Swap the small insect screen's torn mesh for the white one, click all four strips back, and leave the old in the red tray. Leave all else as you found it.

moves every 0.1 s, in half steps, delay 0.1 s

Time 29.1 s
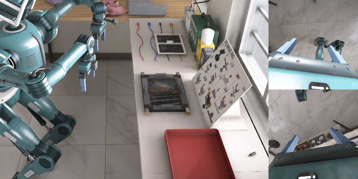C537 R455738585500600499523501597110e418694521 L460740680500600500477500403110e423698744

hold
B503500502
B511500505
B522501511
B534501517
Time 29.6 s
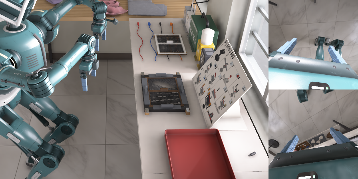C537 R460738585500600500522500598110e424694521 L464740680500600500479500402110e425698744

B544502522
B552502526
B558503529
B563503532
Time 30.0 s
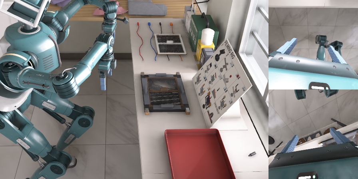C537 R480738588500600499516501599110e444694522 L478740684500600500485500401110e433698745

B567504533
B568504534
B567504534
B564503532
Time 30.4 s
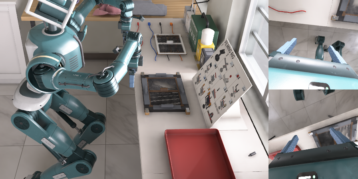C537 R511738596500600499506501600110e481694526 L500740691500600500495500400110e449698747

B560503530
B553503527
B546502523
B537501518
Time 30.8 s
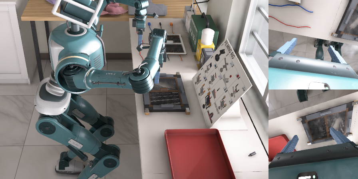C537 R540738606500600499497501600110e521694535 L519740699500600500504500400110e466698751

B526501513
B515501508
hold
hold
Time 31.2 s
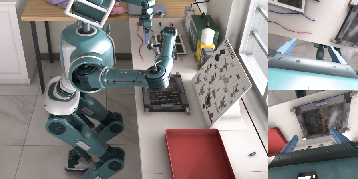C537 R548738610500600499494501600110e531694538 L525740702500600500507500400110e470698752

hold
hold
hold
R507506503500510500460 L500506481500510500460
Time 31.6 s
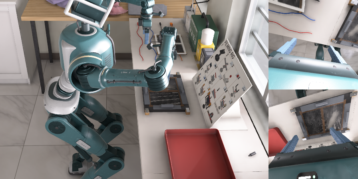C537 R547738609500600499494501600110e530694538 L525740702500600500507500400110e470698752

R513514508500524500460 L500512460500524500460
R521522515500538500460 L501520432500540500460
R529528519500550500460 L500524412500550500460
R535532520500558500460 L500528400500558500460
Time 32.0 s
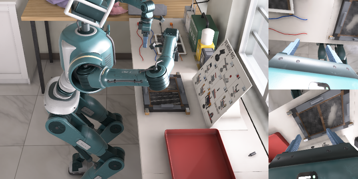C537 R551741612500600499515501599083e531695540 L525743692500600500486500401086e475695750

R536534522502560499460 L502530396500560500460e583468451
R536534522502560499460 L501530395498562501460e587470439
R536534522500560500465 L501530395498562501462e587478432
R536534522500560500500 L501530395499562498500
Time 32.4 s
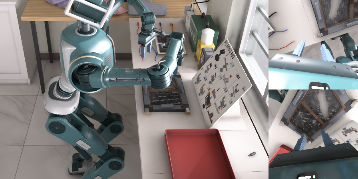C537 R558749616500600500556500583047e534698545 L525750670500600501445501417050e493689740

R535534525501560497500 L501530395499562498500
R536534522501562497500 L501528392498562501500
R536534522502562499500 L502530394498560501500e572506405
R536534522500560500500 L503530395499560498500e563508402
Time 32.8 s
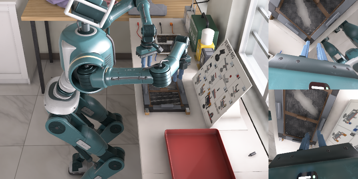C537 R566756621500600500587500550025e536700552 L525756647500600501414500449025e511688723

R534534523500558500500 L501530399499560498500e554514403
R529534519502550499500 L501532413499550498500e541520416
R523536514501540497500 L501532432499538498500e530524435
R514530510501524497500 L502528463500522500500e517516463
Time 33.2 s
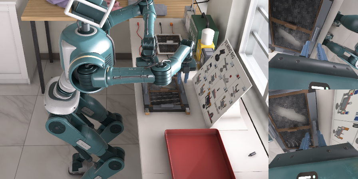C537 R573765626500600500600500510025e537705561 L525764626501600501401501489025e524692699

R506522506 L502520484498510501500
R500512500500502500500 L502512496
R500504500
hold
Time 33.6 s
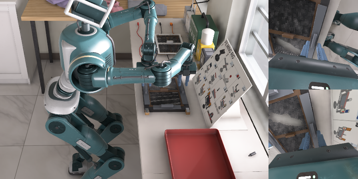C537 R574768626501600499600499505025e537707562 L526767624500600500400500494025e525693697

hold
hold
R500516500 L498516501
R500532500499498503500 L496534501
R500540500 L496542501
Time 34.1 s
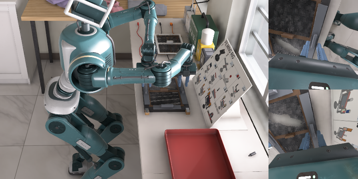C537 R574770626501600499600499505025e537707562 L525769624500600500400500494025e525694697

R498536501 L499536498499500498500
R498522501 L500522500
hold
hold
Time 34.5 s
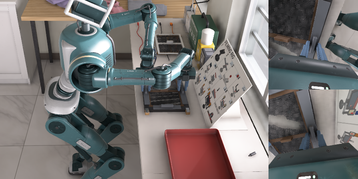C537 R574776627499600499600501506025e537711563 L525775624501600500400501494025e527698696

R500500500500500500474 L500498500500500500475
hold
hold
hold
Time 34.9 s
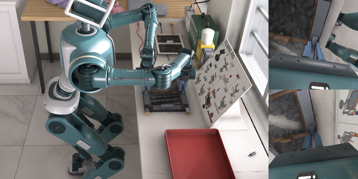C537 R573776627499600499600501506011e537711563 L525775624501600500400501494012e526698696

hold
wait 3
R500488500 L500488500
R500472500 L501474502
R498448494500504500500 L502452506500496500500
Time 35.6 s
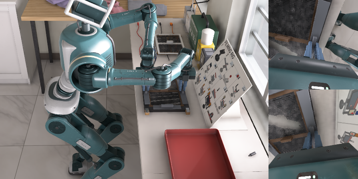C537 R574775627499600499600501506011e537711562 L525773624501600500400501494011e526698696

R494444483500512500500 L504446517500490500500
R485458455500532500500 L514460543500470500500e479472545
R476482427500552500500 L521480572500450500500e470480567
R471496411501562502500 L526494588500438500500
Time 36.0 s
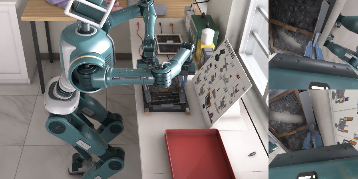C537 R571765618500600500599500484005e536705552 L528764633501600500404501473001e522691706

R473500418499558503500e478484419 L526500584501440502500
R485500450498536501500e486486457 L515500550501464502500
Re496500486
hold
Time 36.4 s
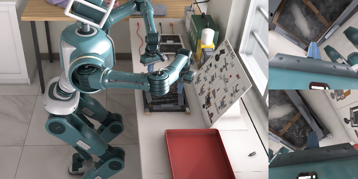C537 R567765607500600500591500458000e533703541 L531764644501600500415501447000e517691716

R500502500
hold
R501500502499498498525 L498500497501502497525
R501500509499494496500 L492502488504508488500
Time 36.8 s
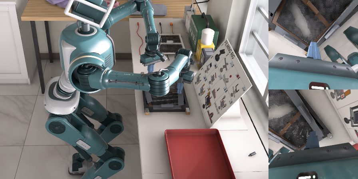C537 R567765607500600499591500458000e533703541 L531764644501600500415501448000e517691716

R502502518498488489500 L488504477507516478500
R503504527496482486500 L483506466510522472500
R503504534496476483500 L479506461513524468500
R502504537495474482500 L478506459511524466500
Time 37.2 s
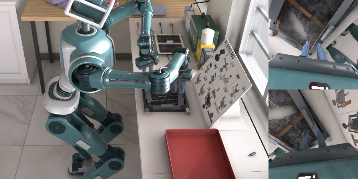C537 R568765611508600497594492467025e534703543 L528765639518598505411518459025e519688709

R504504536494476480500 L478506459510526465500
R505504537495476482500 L478506459511526466500
R503504534496478483500 L479504461513524468500e508480399
R502504525497482488500 L483504466509520473500e503484412
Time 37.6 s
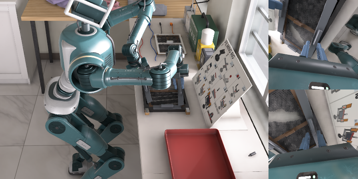C537 R569766619522598497597478486025e535702549 L524766630543590508413544478025e523684692

R501502516499488491500 L488502477507514481500
R500502507 L493500490
R499500503 L498500497501502497500
hold
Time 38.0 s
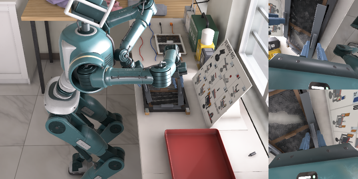C537 R569767622527596497596473493025e536701552 L521767626554584508417554488025e524682678

hold
hold
R504514499499500498500 L508514502
R510530501 L518528502499500498500
R513536501499500498500 L521532503
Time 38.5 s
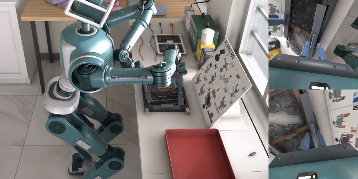C537 R569767622527596497596472493025e536701552 L522768626554584508417555488025e524682678

R510530501 L518528502
R504518499 L511516502
hold
hold
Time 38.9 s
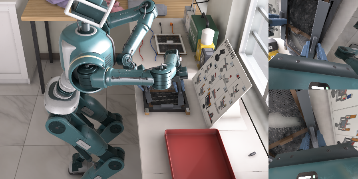C537 R571774622528596497596472493025e536705553 L526773627555583507417555488025e525686678

R500500500502500499475 L500502500500500500475
hold
hold
hold
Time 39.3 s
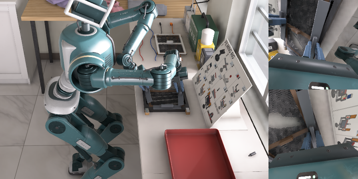C537 R571774622529596497596471493011e536705553 L526774627555583507417555488011e525686678

hold
hold
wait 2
R500488500 L500486500
R499474498 L501474502500498500500
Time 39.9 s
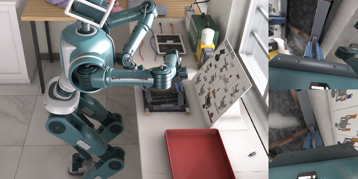C537 R571774622528596497596471493011e536705553 L526773627555583507417555488011e525686678

R496460491501506502500 L503460512497492502500
R493456478502516503500 L507454526494484506500
R486468452505534504500 L518468553489468509500
R478486429507548507500 L525488575484450513500e483498595
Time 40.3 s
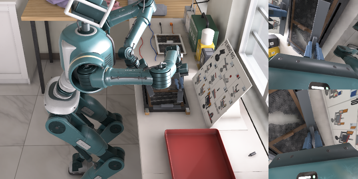C537 R570766619527596497595473484011e535701550 L527765631551585509417552479011e523682685

R474498416508556509500 L528500587482442516500e477508608
R475500414509560511500 L527500590480442518500e468514612
R473500415509560511500 L526502588479442516500
R473502415508560509500 L526502588481440515500
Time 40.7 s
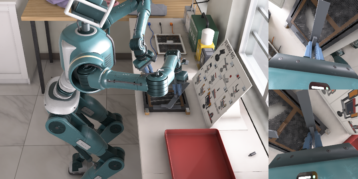C537 R564765599518598493578482441011e530701532 L533764651534593515432535435011e516684713

R473500415508560509500 L527500585482442516500
R473500415509560511500e456502428 L528500587482442516500
R474500416509558511500e452498433 L527500585482442516500
R474500416508558509500e448504434 L528500584481442515500
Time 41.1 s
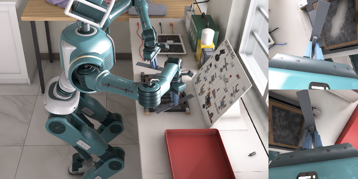C537 R559765583509599494551490414011e523702521 L538765667518598512459519411011e508688727

R475500421508558509500 L529500581481442515500
R475506425508554509500 L527504578481446515500e455520544
R482524443506540506500 L520520561486458511500
R489540464503526505500 L513536542491470508500
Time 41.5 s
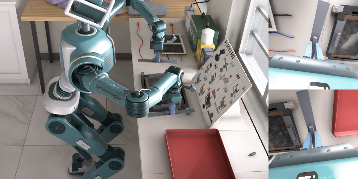C537 R554766567502600498513498401011e512704507 L544765684504600502497502400011e496694739

R496552483 L507552522496484505500
R501552494 L504554507
R499540498 L502542499
R500524500 L499524498
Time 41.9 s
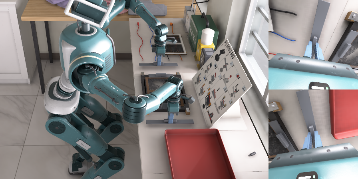C537 R553777563500600499505499400011e509708504 L546776688501600500507500400011e496700741

L500510500
L500506500
hold
hold
R500500500500500500500 L500500500
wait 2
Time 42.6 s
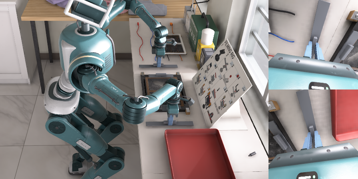C537 R553778563500600499505499400011e509709504 L546777688501600500507500400011e496700741

hold
R500500500500500500515 L500502500500500500515
hold
hold
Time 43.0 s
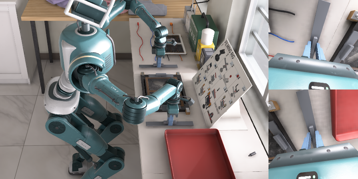C537 R552778563500600499505499400020e509709504 L546777688501600500507499400021e496700741

L500500500
R501492502 L500492500
R501470502 L500472500
R499448510 L500450493
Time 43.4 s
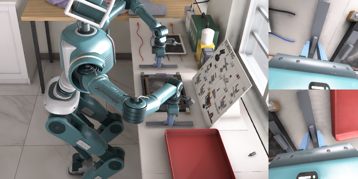C537 R553777563500600499505499400026e509709504 L546776688501600500507500400026e496700741

R497434533 L502436470
R496440564 L504440440
R496466596 L507464407e557468444
R495496610 L509492392e570476428
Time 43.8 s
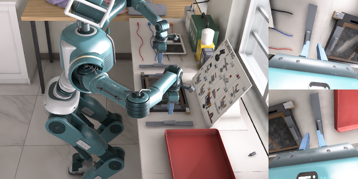C537 R552764576500600499505499400026e516703511 L546763676501600500507500400026e501694735

R497516598 L508514402e563490433
R495524570 L505524427
R498524534 L503524460
R499520510 L500520486
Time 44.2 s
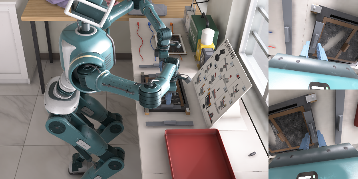C537 R551768591500600499505499400026e525704522 L547767660501600500507500400026e512693724

hold
hold
hold
L500502500
hold
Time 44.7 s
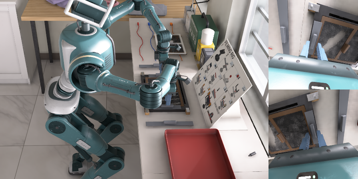C537 R551769591500600499505499400026e525705522 L547768660501600500507500400026e512694724

hold
hold
R500514500 L500514500
R500528500 L502528499501500502500
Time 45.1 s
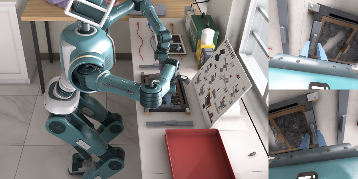C537 R551770591500600499505499400026e525705522 L547770660501600500507500400026e512694724

R500536500 L502534499
R500532500 L502530499
R498520501 L500518500
hold
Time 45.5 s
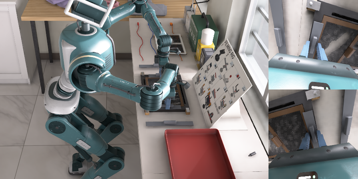C537 R551776591500600499505499400025e525708523 L548775660500600500507500400026e514697723

hold
R500502500501500502474 L498504501500500500474
hold
hold
hold
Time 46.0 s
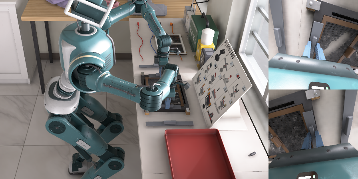C537 R551776591500600499505499400012e525708523 L548775660501600500507500400012e514697723

L500504500
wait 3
R500498500 L500500500
R500494500 L500496500
R500490500 L500492500
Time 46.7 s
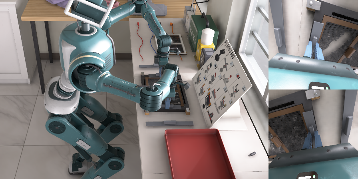C537 R551776591500600499505499400010e525708523 L548775660500600500507500400011e514697723

R500486500 L500486500
R500486500e499486498 L500484500
R500486500 L503486501
R500482500 L500482500
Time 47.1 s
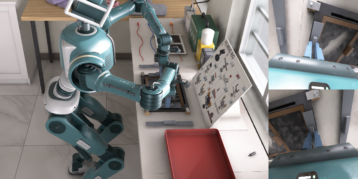C537 R551773591500600500505500400010e525707522 L548773660500600500507500400011e513696723

R498478501 L500478500
R500482500 L500482500
hold
hold
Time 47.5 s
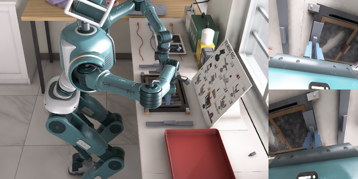C537 R551770591500600499505499400010e525704522 L548769660500600500507500400011e513694724

hold
R500500478 L499498520
R502498456 L497498543
R504502436 L495502563e462500541
R505512430 L495512570
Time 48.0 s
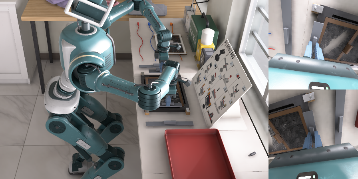C537 R551770587500600500505500400010e523705519 L547769664500600500507500400011e510695727

R502532448e473512465 L497530550
R501544476e491510489 L497544525
R501540494 L498540508
R502524499 L499524503
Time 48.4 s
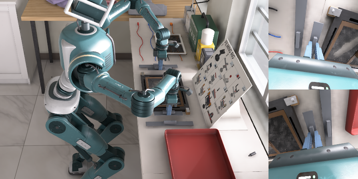C537 R552775576499600500505500400010e517707512 L547774675500600500507500400011e505697733

R500506500 L502506499
hold
R500504500
hold
R500500500 L500500500
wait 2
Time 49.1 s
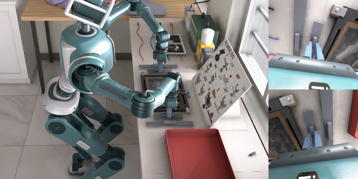C537 R552778576500600499505499400010e517708512 L547777675501600500507500400011e505699733

hold
R500500500500500500515 L500500500500500500515
hold
hold
hold
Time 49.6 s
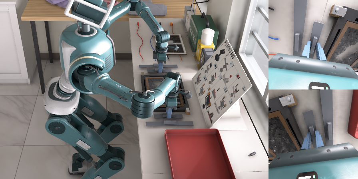C537 R552778576500600499505499400020e517708512 L547777675501600500507500400025e505699733

hold
R500490500 L500482500
R500476500 L500460500
R499458503 L505440518
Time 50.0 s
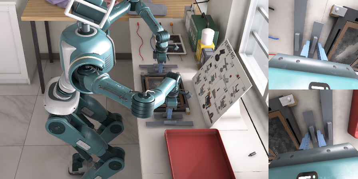C537 R552777576500600499505499400025e517707512 L547775675500600500507500400026e504698734

R500444507 L511434543
R498444530 L521452577
R495458555 L525480605501500502500e453506538
R498478578 L529498622e454510535
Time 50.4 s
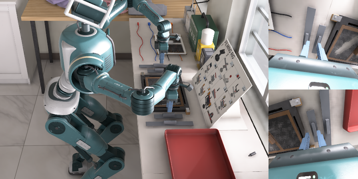C537 R552766580500600500505500400025e519703515 L550763687501600500507500400026e496696740

R496492589 L530502624e459512529
R495500591 L530500624e468516523
R493502593 L530500624e478516517
R493502593 L530502624e482510512
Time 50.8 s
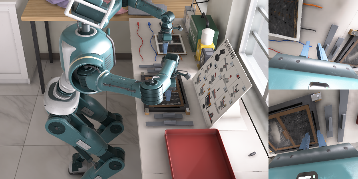C537 R551764596500600499505499400025e527702527 L555763710500600500506500400026e489698745

R495500591 L530502624
R496502586 L530500624
R496508579 L531502621
R496516560 L527510604503500501500
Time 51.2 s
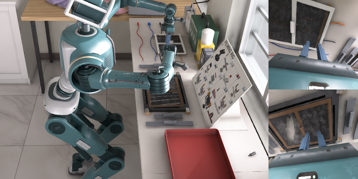C537 R550764616500600499505499400025e534701544 L561763736500600499506499400026e487701747

R498522542 L521518584
R500522522 L514522551
R500516507 L509524521e510504493
R500508500 L502516503
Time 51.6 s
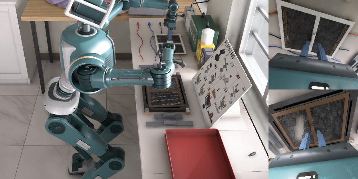C537 R549768625500600499505499400025e536704553 L566766754500600500507500400026e491704745

L502506499
L502502499500500500500
hold
hold
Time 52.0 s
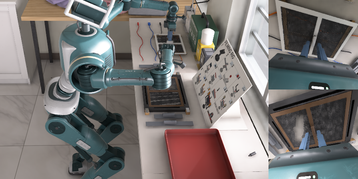C537 R549769625500600499505499400025e536704553 L566769755500600500507500400026e492704744

hold
R502516499 L506514498
R502530499 L511528498499500498500
R502538499 L508534497
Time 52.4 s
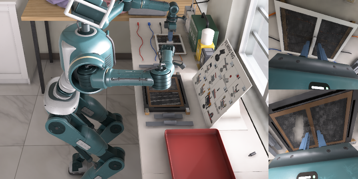C537 R549772625500600499505499400025e536705553 L567770754500600500506500400026e493704744

R500532500 L502530499
R500520500e500500500 L500518500
R500506500e500498500
Re500500500 L500500500
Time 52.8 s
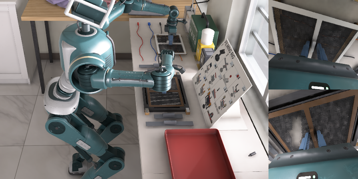C537 R549777625500600499505499400025e536707553 L568776754500600500507500400026e494707743

R499500498500500500474 L500500500500500500474
hold
hold
hold
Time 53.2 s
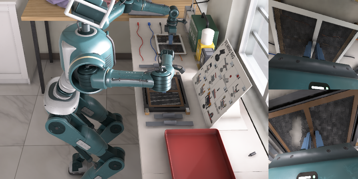C537 R549777625500600500505500400011e536708553 L568776754500600500507500400010e494707743

hold
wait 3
R500488500 L500486500
R500472500 L501472497
R501452494 L496456483
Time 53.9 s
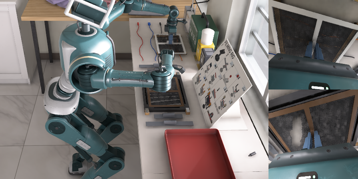C537 R549776625500600500505500400009e536707553 L568775754500600500506500400009e494707743

R504444483 L495452463
R511454450 L490466426e484474505
R521474415 L486486390
R529490391 L482496373
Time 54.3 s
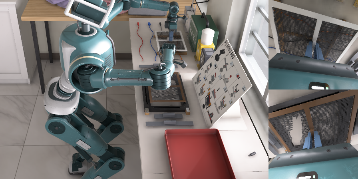C537 R550766621500600500505500400009e535702548 L567766746501600500506500400009e491703745

R529498383 L481498372
R530500381e457500409 L481500372e516484487
R530500381e454498418 L483500371
R531500382 L483500371501500502500
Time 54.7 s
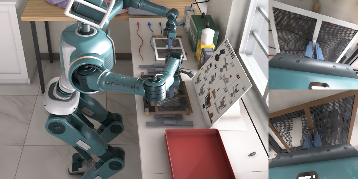C537 R557765593500600500505500400009e525702523 L562766716500600500507500400009e494699742

R531500382 L483500371
R531500379 L483500371e548482460
R530500381 L481500372e550482453
R531500382499500498500 L482500373e552482445
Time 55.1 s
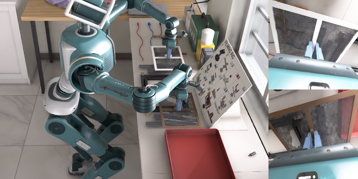C537 R564765568499600500505500400009e515704510 L558766688500600502507502400009e504695734

R531500382 L482500373e554486436
R530500381 L482498373e554488429
R530500381 L481500372e553490420
R530500381 L483500371e552494411
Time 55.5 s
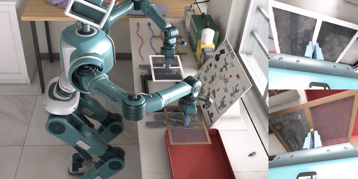C537 R569765546500600500506500400009e508705504 L555766665499600502507502400009e513693723

R530500381 L482500373501500502500e548496405
R529500383 L483502378e541498405
R527502392 L483508389e532504410
R522506416 L489522424e521512436
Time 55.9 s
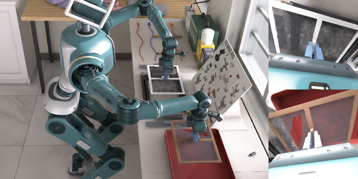C537 R576765521499600500506500400009e504707500 L551766637498600503507503400009e523692703

R515512445 L494536458e514520462
R510512475 L499534484e507518486
R505510492 L499520496e504510495
hold
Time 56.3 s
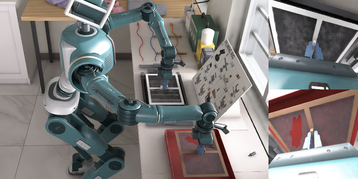C537 R579767507500600500505500400009e505708501 L550772626498600502507502400009e527695693

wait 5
L500500500
hold
hold
R499520503 L499504498
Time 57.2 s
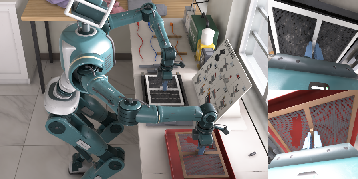C537 R579768507500600500505500400009e505708501 L550773626499600502507502400009e527696693

R499540503 L497506499
R500550500 L497508499
R500544500 L500506500
R500532500 L503504498
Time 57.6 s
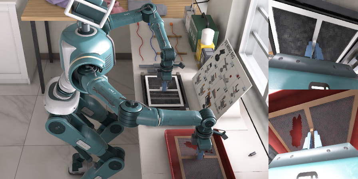C537 R579777508500600500506500400009e505711501 L549775626498600502507502400009e527697693

R500520500 L508504497
L507504496499500498500
R500504500 L503504498
L502506499
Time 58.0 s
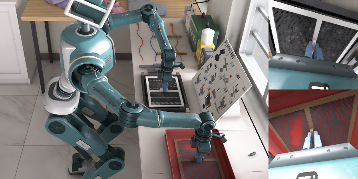C537 R579779508499600500506500400009e506712501 L550775625499600501506501400009e527697692

L502506499499500498500
L502506499499500498500
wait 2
R500500500 L500500500
hold
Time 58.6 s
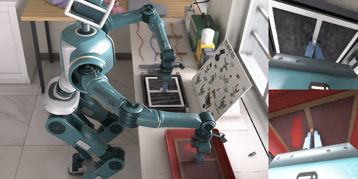C537 R579779508499600500506500400009e506712501 L550776625500600500506500400009e527698693

hold
hold
R502502499500500500517 L502500499500500500517
hold
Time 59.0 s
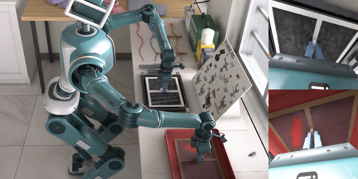C537 R579779508500600500506500400009e506712501 L550776625500600500506500400009e527698693

hold
hold
hold
hold
R500492500 L500496500
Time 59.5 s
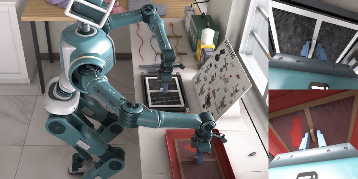C537 R579779508499600500506500400026e506712502 L550776625500600500506500400026e527698693

R498472501 L500484500
R496450505 L499468503
R492432517 L498450508
R485434539 L497446521
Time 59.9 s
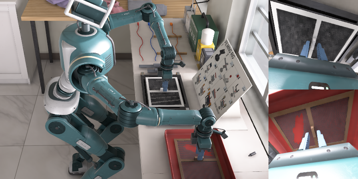C537 R578770509500600500506500400026e504709501 L550770626500600500506500400026e526695695

R471456573 L497456547
R461482602 L495472570e475480564
R456496612 L493488585e470486575
R454500613 L494498590e466496577
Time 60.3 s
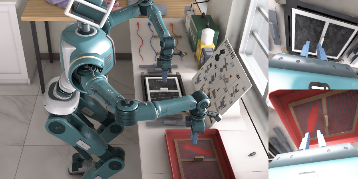C537 R572764525500600499506499400026e502707499 L549763637500600500506500400026e523691703

R455502615 L493502593e462502577
R455502615 L493502593e458504575
R455500615 L492500591e455504570
R454500613503500501500 L493502588
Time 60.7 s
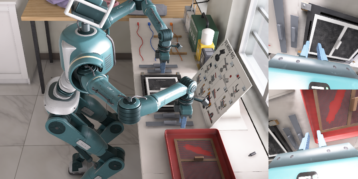C537 R561764552500600499505499400026e506705502 L547763659500600500506500400026e512691723

R456502612e538488533 L495506580
R460508600 L496510567
R469518577 L496518548
R479524552 L498522530
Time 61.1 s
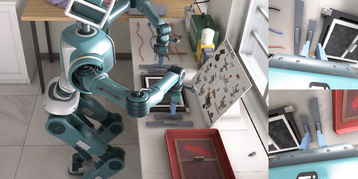C537 R553766573501600500505500400026e514704509 L546765673500600500506500400026e504694733

R490524525 L499520513
R498516508 L499514503
R500508500
L500502500
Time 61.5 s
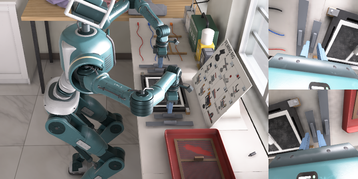C537 R552769576500600500505500400026e516705511 L546768675500600500506500400026e503696734

hold
hold
hold
R500516500 L503516501
R500534500498500501500 L504534502
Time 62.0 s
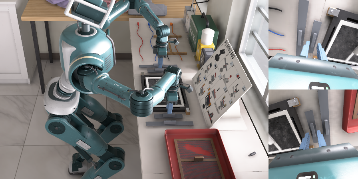C537 R552770576500600500506500400026e516705511 L546769675500600500506500400026e503696734

R501542502 L503540501e508510497
R501536502 L503534501
R500522500 L502520499
L500510500
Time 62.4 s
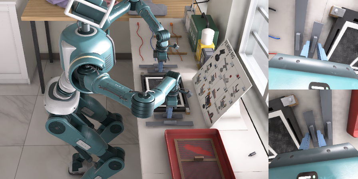C537 R552778576500600499506499400026e517708512 L547776675500600500506500400026e505698733

hold
R499500498501500502474 L498500501500500500474
hold
R500500500500500500500
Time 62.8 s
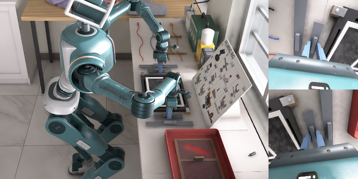C537 R552778576499600500506500400016e517709512 L547777675500600500506500400016e505699733

hold
hold
hold
R500488500 L500488500
R501476502 L501474497
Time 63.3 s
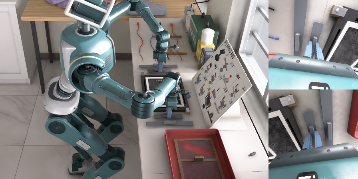C537 R552778576499600500506500400010e517709512 L547777675500600500506500400011e505699733

R500460507 L500460493
R499454517501500502500 L502454482501500497500
R494464547501500504500 L504466452
R495484573499500506500 L507486426499500496500e539482451
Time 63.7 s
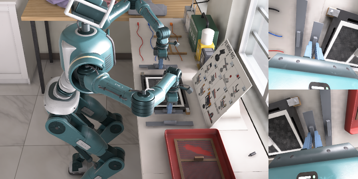C537 R552770579499600500505500400010e519705515 L547768672501600500507500400011e506695731

R496506567499500506500 L507508434499500496500
R496518545 L505518456499500496500
R497518521 L501520480
R499514506 L500514493
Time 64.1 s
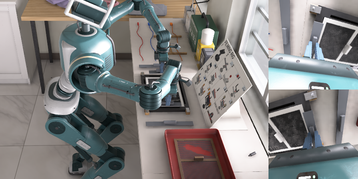C537 R551770590496600499506500400010e525706522 L548769661504600501506500400011e512694724

hold
R500502500
hold
hold
hold
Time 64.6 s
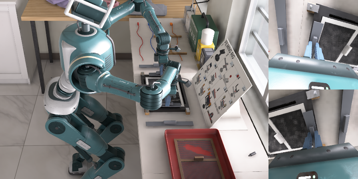C537 R551772591496600500505500400010e525707523 L548771660504600500506500400011e513695724

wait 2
R499502498498500501500 L501502502
R499506498 L501506502
R500510500e501496502 L500508500
R500510500 L499508498
R504506499 L494506499
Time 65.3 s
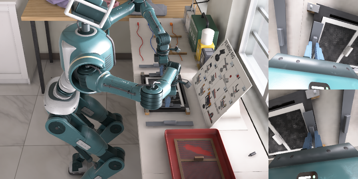C537 R551774591495600499505499400010e526707523 L548772660504600500506500400011e513695724

R507506500 L493506500
R506508501501500497500 L496510501499500503500
R503514501500500493500 L498516501499500506500
R502522499 L500524500500500507500
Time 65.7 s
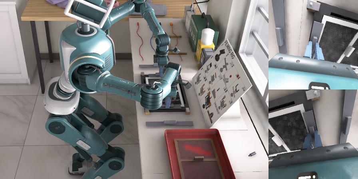C537 R551775591496600499506499400010e526707524 L548774660503600500506500400011e513696724

R500528500501500497500 L500528500
R500530500501500497500 L500530500499500503500
hold
hold
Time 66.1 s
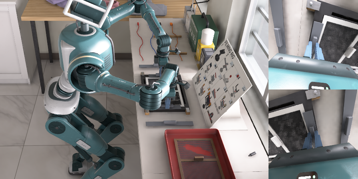C537 R551776591500600499506499400011e526707523 L548775660501600500506500400011e514697723

R500512500 L500512500
R500500500500500500500 L500498500500500500500
R500496500 L500496500
hold
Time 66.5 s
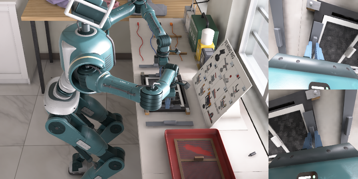C537 R551776591500600499506499400010e525707523 L548775660501600500506500400011e513698724

hold
R500500500
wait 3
R500500500500500500515 L500496500500500500515
hold
hold
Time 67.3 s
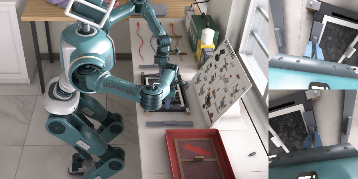C537 R551776591500600499506499400010e525707523 L548775660501600500506500400011e513697724

hold
R500492500 L500492500
R500470500 L500472500
R501450487 L499454513
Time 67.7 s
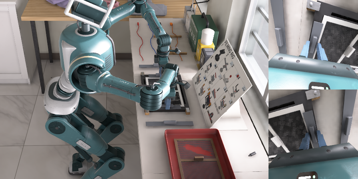C537 R551775591500600499506499400025e525706523 L548773660501600500506500400026e513696724

R502444458 L497448543
R503456427 L495456573
R505478401 L494478597501500502500
R505498397 L493500603e437510560
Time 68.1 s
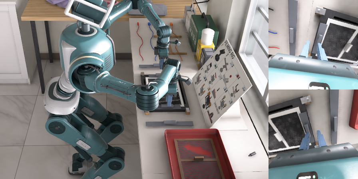C537 R552765583500600499506499400025e520703516 L547764668501600500506500400026e506694731

R504514411 L494516590e447514547
R504522436 L495522563
R503526467 L497526533
R501520490 L499520510
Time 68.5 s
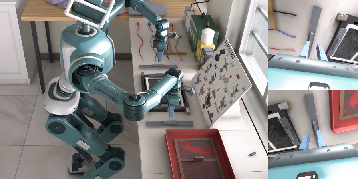C537 R552767564500600500505500400025e508707504 L546766687501600500506500400026e495698742

R499510498 L501510502
hold
hold
hold
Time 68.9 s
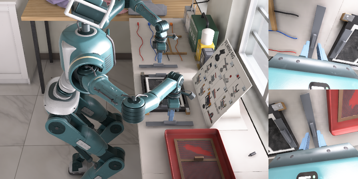C537 R552769563500600499506499400025e508707504 L546768688501600500506500400026e495698742

hold
R500518500 L497518499
R500536500 L496534501
R500542500 L497542502
R500536500 L500536500
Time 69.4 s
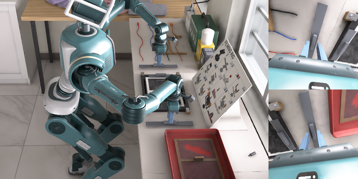C537 R552774563500600499506499400025e509709504 L545773688501600500506500400026e495700742

R499522498 L500522500
R500508500501500502500 L500508500
hold
R500498500500500500474 L500500500500498500474
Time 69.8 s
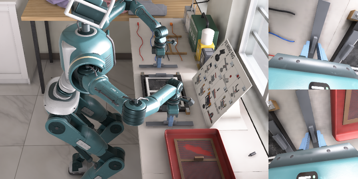C537 R552778563499600500505500400025e509710504 L545777688501600500506500400026e496702741

hold
hold
hold
hold
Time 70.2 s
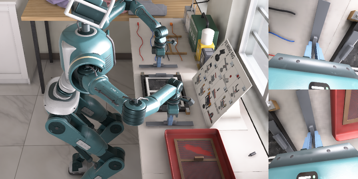C537 R552778563499600499505499400011e509710504 L545777688501600500507500400011e496702741

hold
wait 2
R500488500e501490502 L500486500
R501472502e501484502 L500470500
R501450504500498500500e498476501 L499450496500502500500
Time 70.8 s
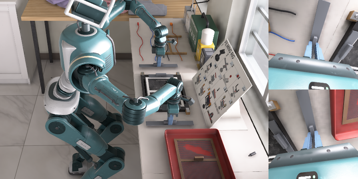C537 R552775563499600499505499400011e509709504 L546774688501600500507500400011e496700742

R503438512500492500500 L497440488500508500500e493478497
R514448541498470501500 L487450458500528500500e510474486
R525470572499448503500 L478470429500550500500e530478473
R530492590499436503500 L473492410500564500500e543486463
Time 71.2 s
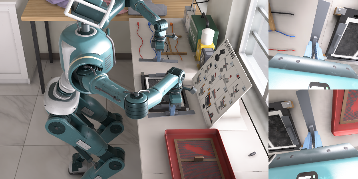C537 R554765569499600499520499402011e511704507 L543764682501600500493500400011e496696740

R532498594500434500500 L471498404497568499500e547488455
R532500596500432500500 L469498401497568499500
R532500596500432500500 L469500401497568499500
R532500596500432500500 L470500403499568498500
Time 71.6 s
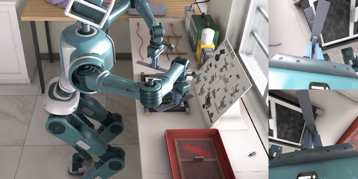C537 R562765592498600497569499428011e528703528 L537764659501600499441500419011e509693728

R533500595502432499500 L468500404499570498500
R533500595500432500500 L470500403497568499500e547496426
R533500595500432500500 L470500403497568499500e544498421
R531500592500434500500 L471502407499566498500e539496420
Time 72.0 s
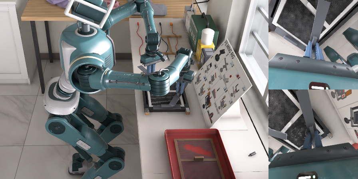C537 R569765612498600496595500470011e535704548 L530764638501600498409500459011e519693712

R528506584500438500500 L472506413499560498500
R521522562502454499500 L480522437498544501500
R514538536502474499500 L488536463498528501500
R507534515500488500500 L496534483
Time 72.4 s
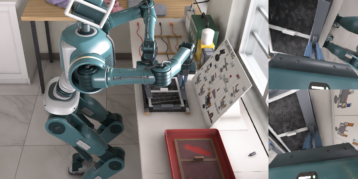C537 R573769626499600496600501504011e537708563 L526768624500600497400500491011e525696699

R503520505 L498520494499504498500
L500508500
hold
hold
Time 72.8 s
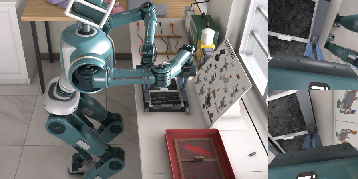C537 R574772626499600496600501506011e537710564 L525771624501600497400501493011e526697698

hold
R500500500
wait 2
R499504498501500497500 L498504501
R499508496 L498508501501500502500
R501510497 L498510501
R502508499 L500508500
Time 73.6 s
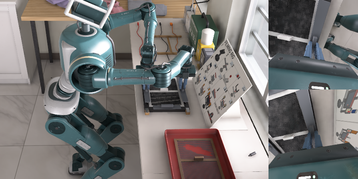C537 R573773626500600496600500506011e537710563 L525772624501600497400500493011e526698698

R501506504 L501506504
R500506507 L500504507
R499510506502500499500 L499508506502500499500
R499514503504500499500 L499514503504500499500
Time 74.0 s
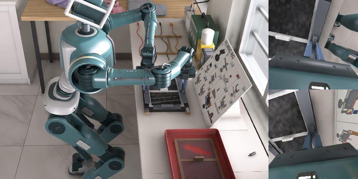C537 R574774627500600496600500506011e537711563 L525773625500600497400500493011e526699699

R500524500 L500524500
R499532498503500501500 L500528500503500501500
R499534498 L500530500
hold
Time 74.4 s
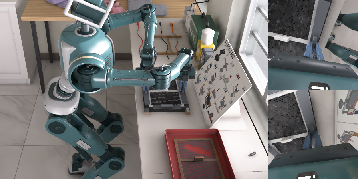C537 R574776626501600499600499505011e537712562 L525775624501600500400501493011e526699697

R500532500
hold
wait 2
R500514500 L500512500501500502500
R500500500500500500500 L500500500500500500500
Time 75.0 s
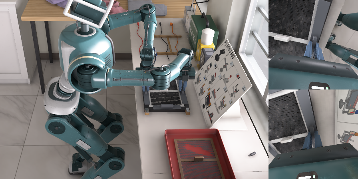C537 R574776626501600499600499506011e537712562 L525775624501600500400501493011e526699697

R500496500 L500496500
hold
hold
L500500500
hold
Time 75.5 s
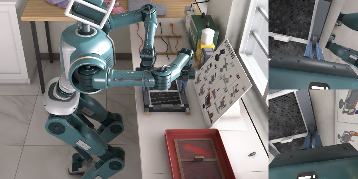C537 R574776626501600499600499506011e537712562 L525775624501600500400501493011e526699697

hold
hold
R500496500500500500515 L500500500500500500515
hold
hold
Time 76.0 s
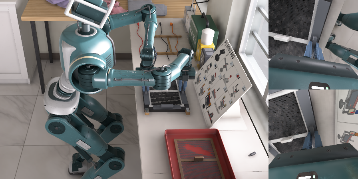C537 R574775626501600499600499505016e537712562 L525775624501600500400501493011e526699697

hold
hold
hold
hold
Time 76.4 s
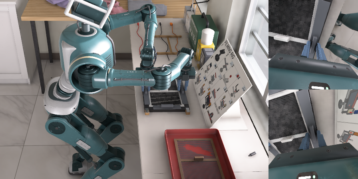C537 R574775626501600499600499506026e537711562 L525775624501600500400501493025e526699697

hold
R500492500 L500490500
R500468500 L500466500
R499440496500500500534 L501438504500500500534
R497418488 L496416512
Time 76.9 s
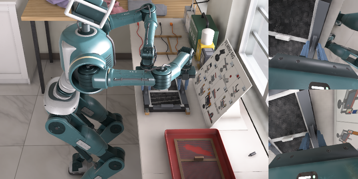C537 R574772626501600499600499505026e537710562 L525772624501600500400501493026e526698698

R493406471 L490404528
R490404447 L483404551
R486414435 L479414564e455458567
R489434443 L482436557
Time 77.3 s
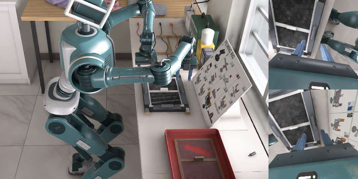C537 R572751618501600499600499505059e535699551 L522750632501600499400501493060e518687710

R492458462 L488460536
R498482482 L495482518
hold
R500502500
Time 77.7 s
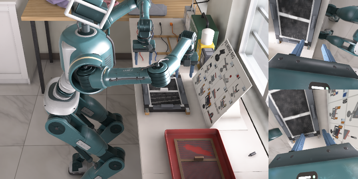C537 R571744611501600499600499505060e534696547 L520743639501600499400501494060e515685715

hold
L500500500
R500500500
hold
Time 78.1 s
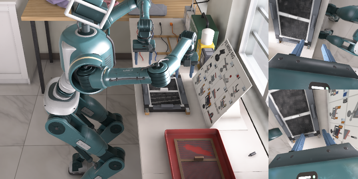C537 R571744611501600499600499505060e534696547 L520743639501600500400501493060e515685715

hold
hold
hold
hold
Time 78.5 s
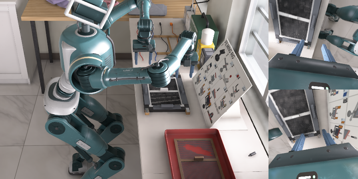C537 R571744611501600499600499505060e534696547 L520743639501600500400501493060e515685715

done
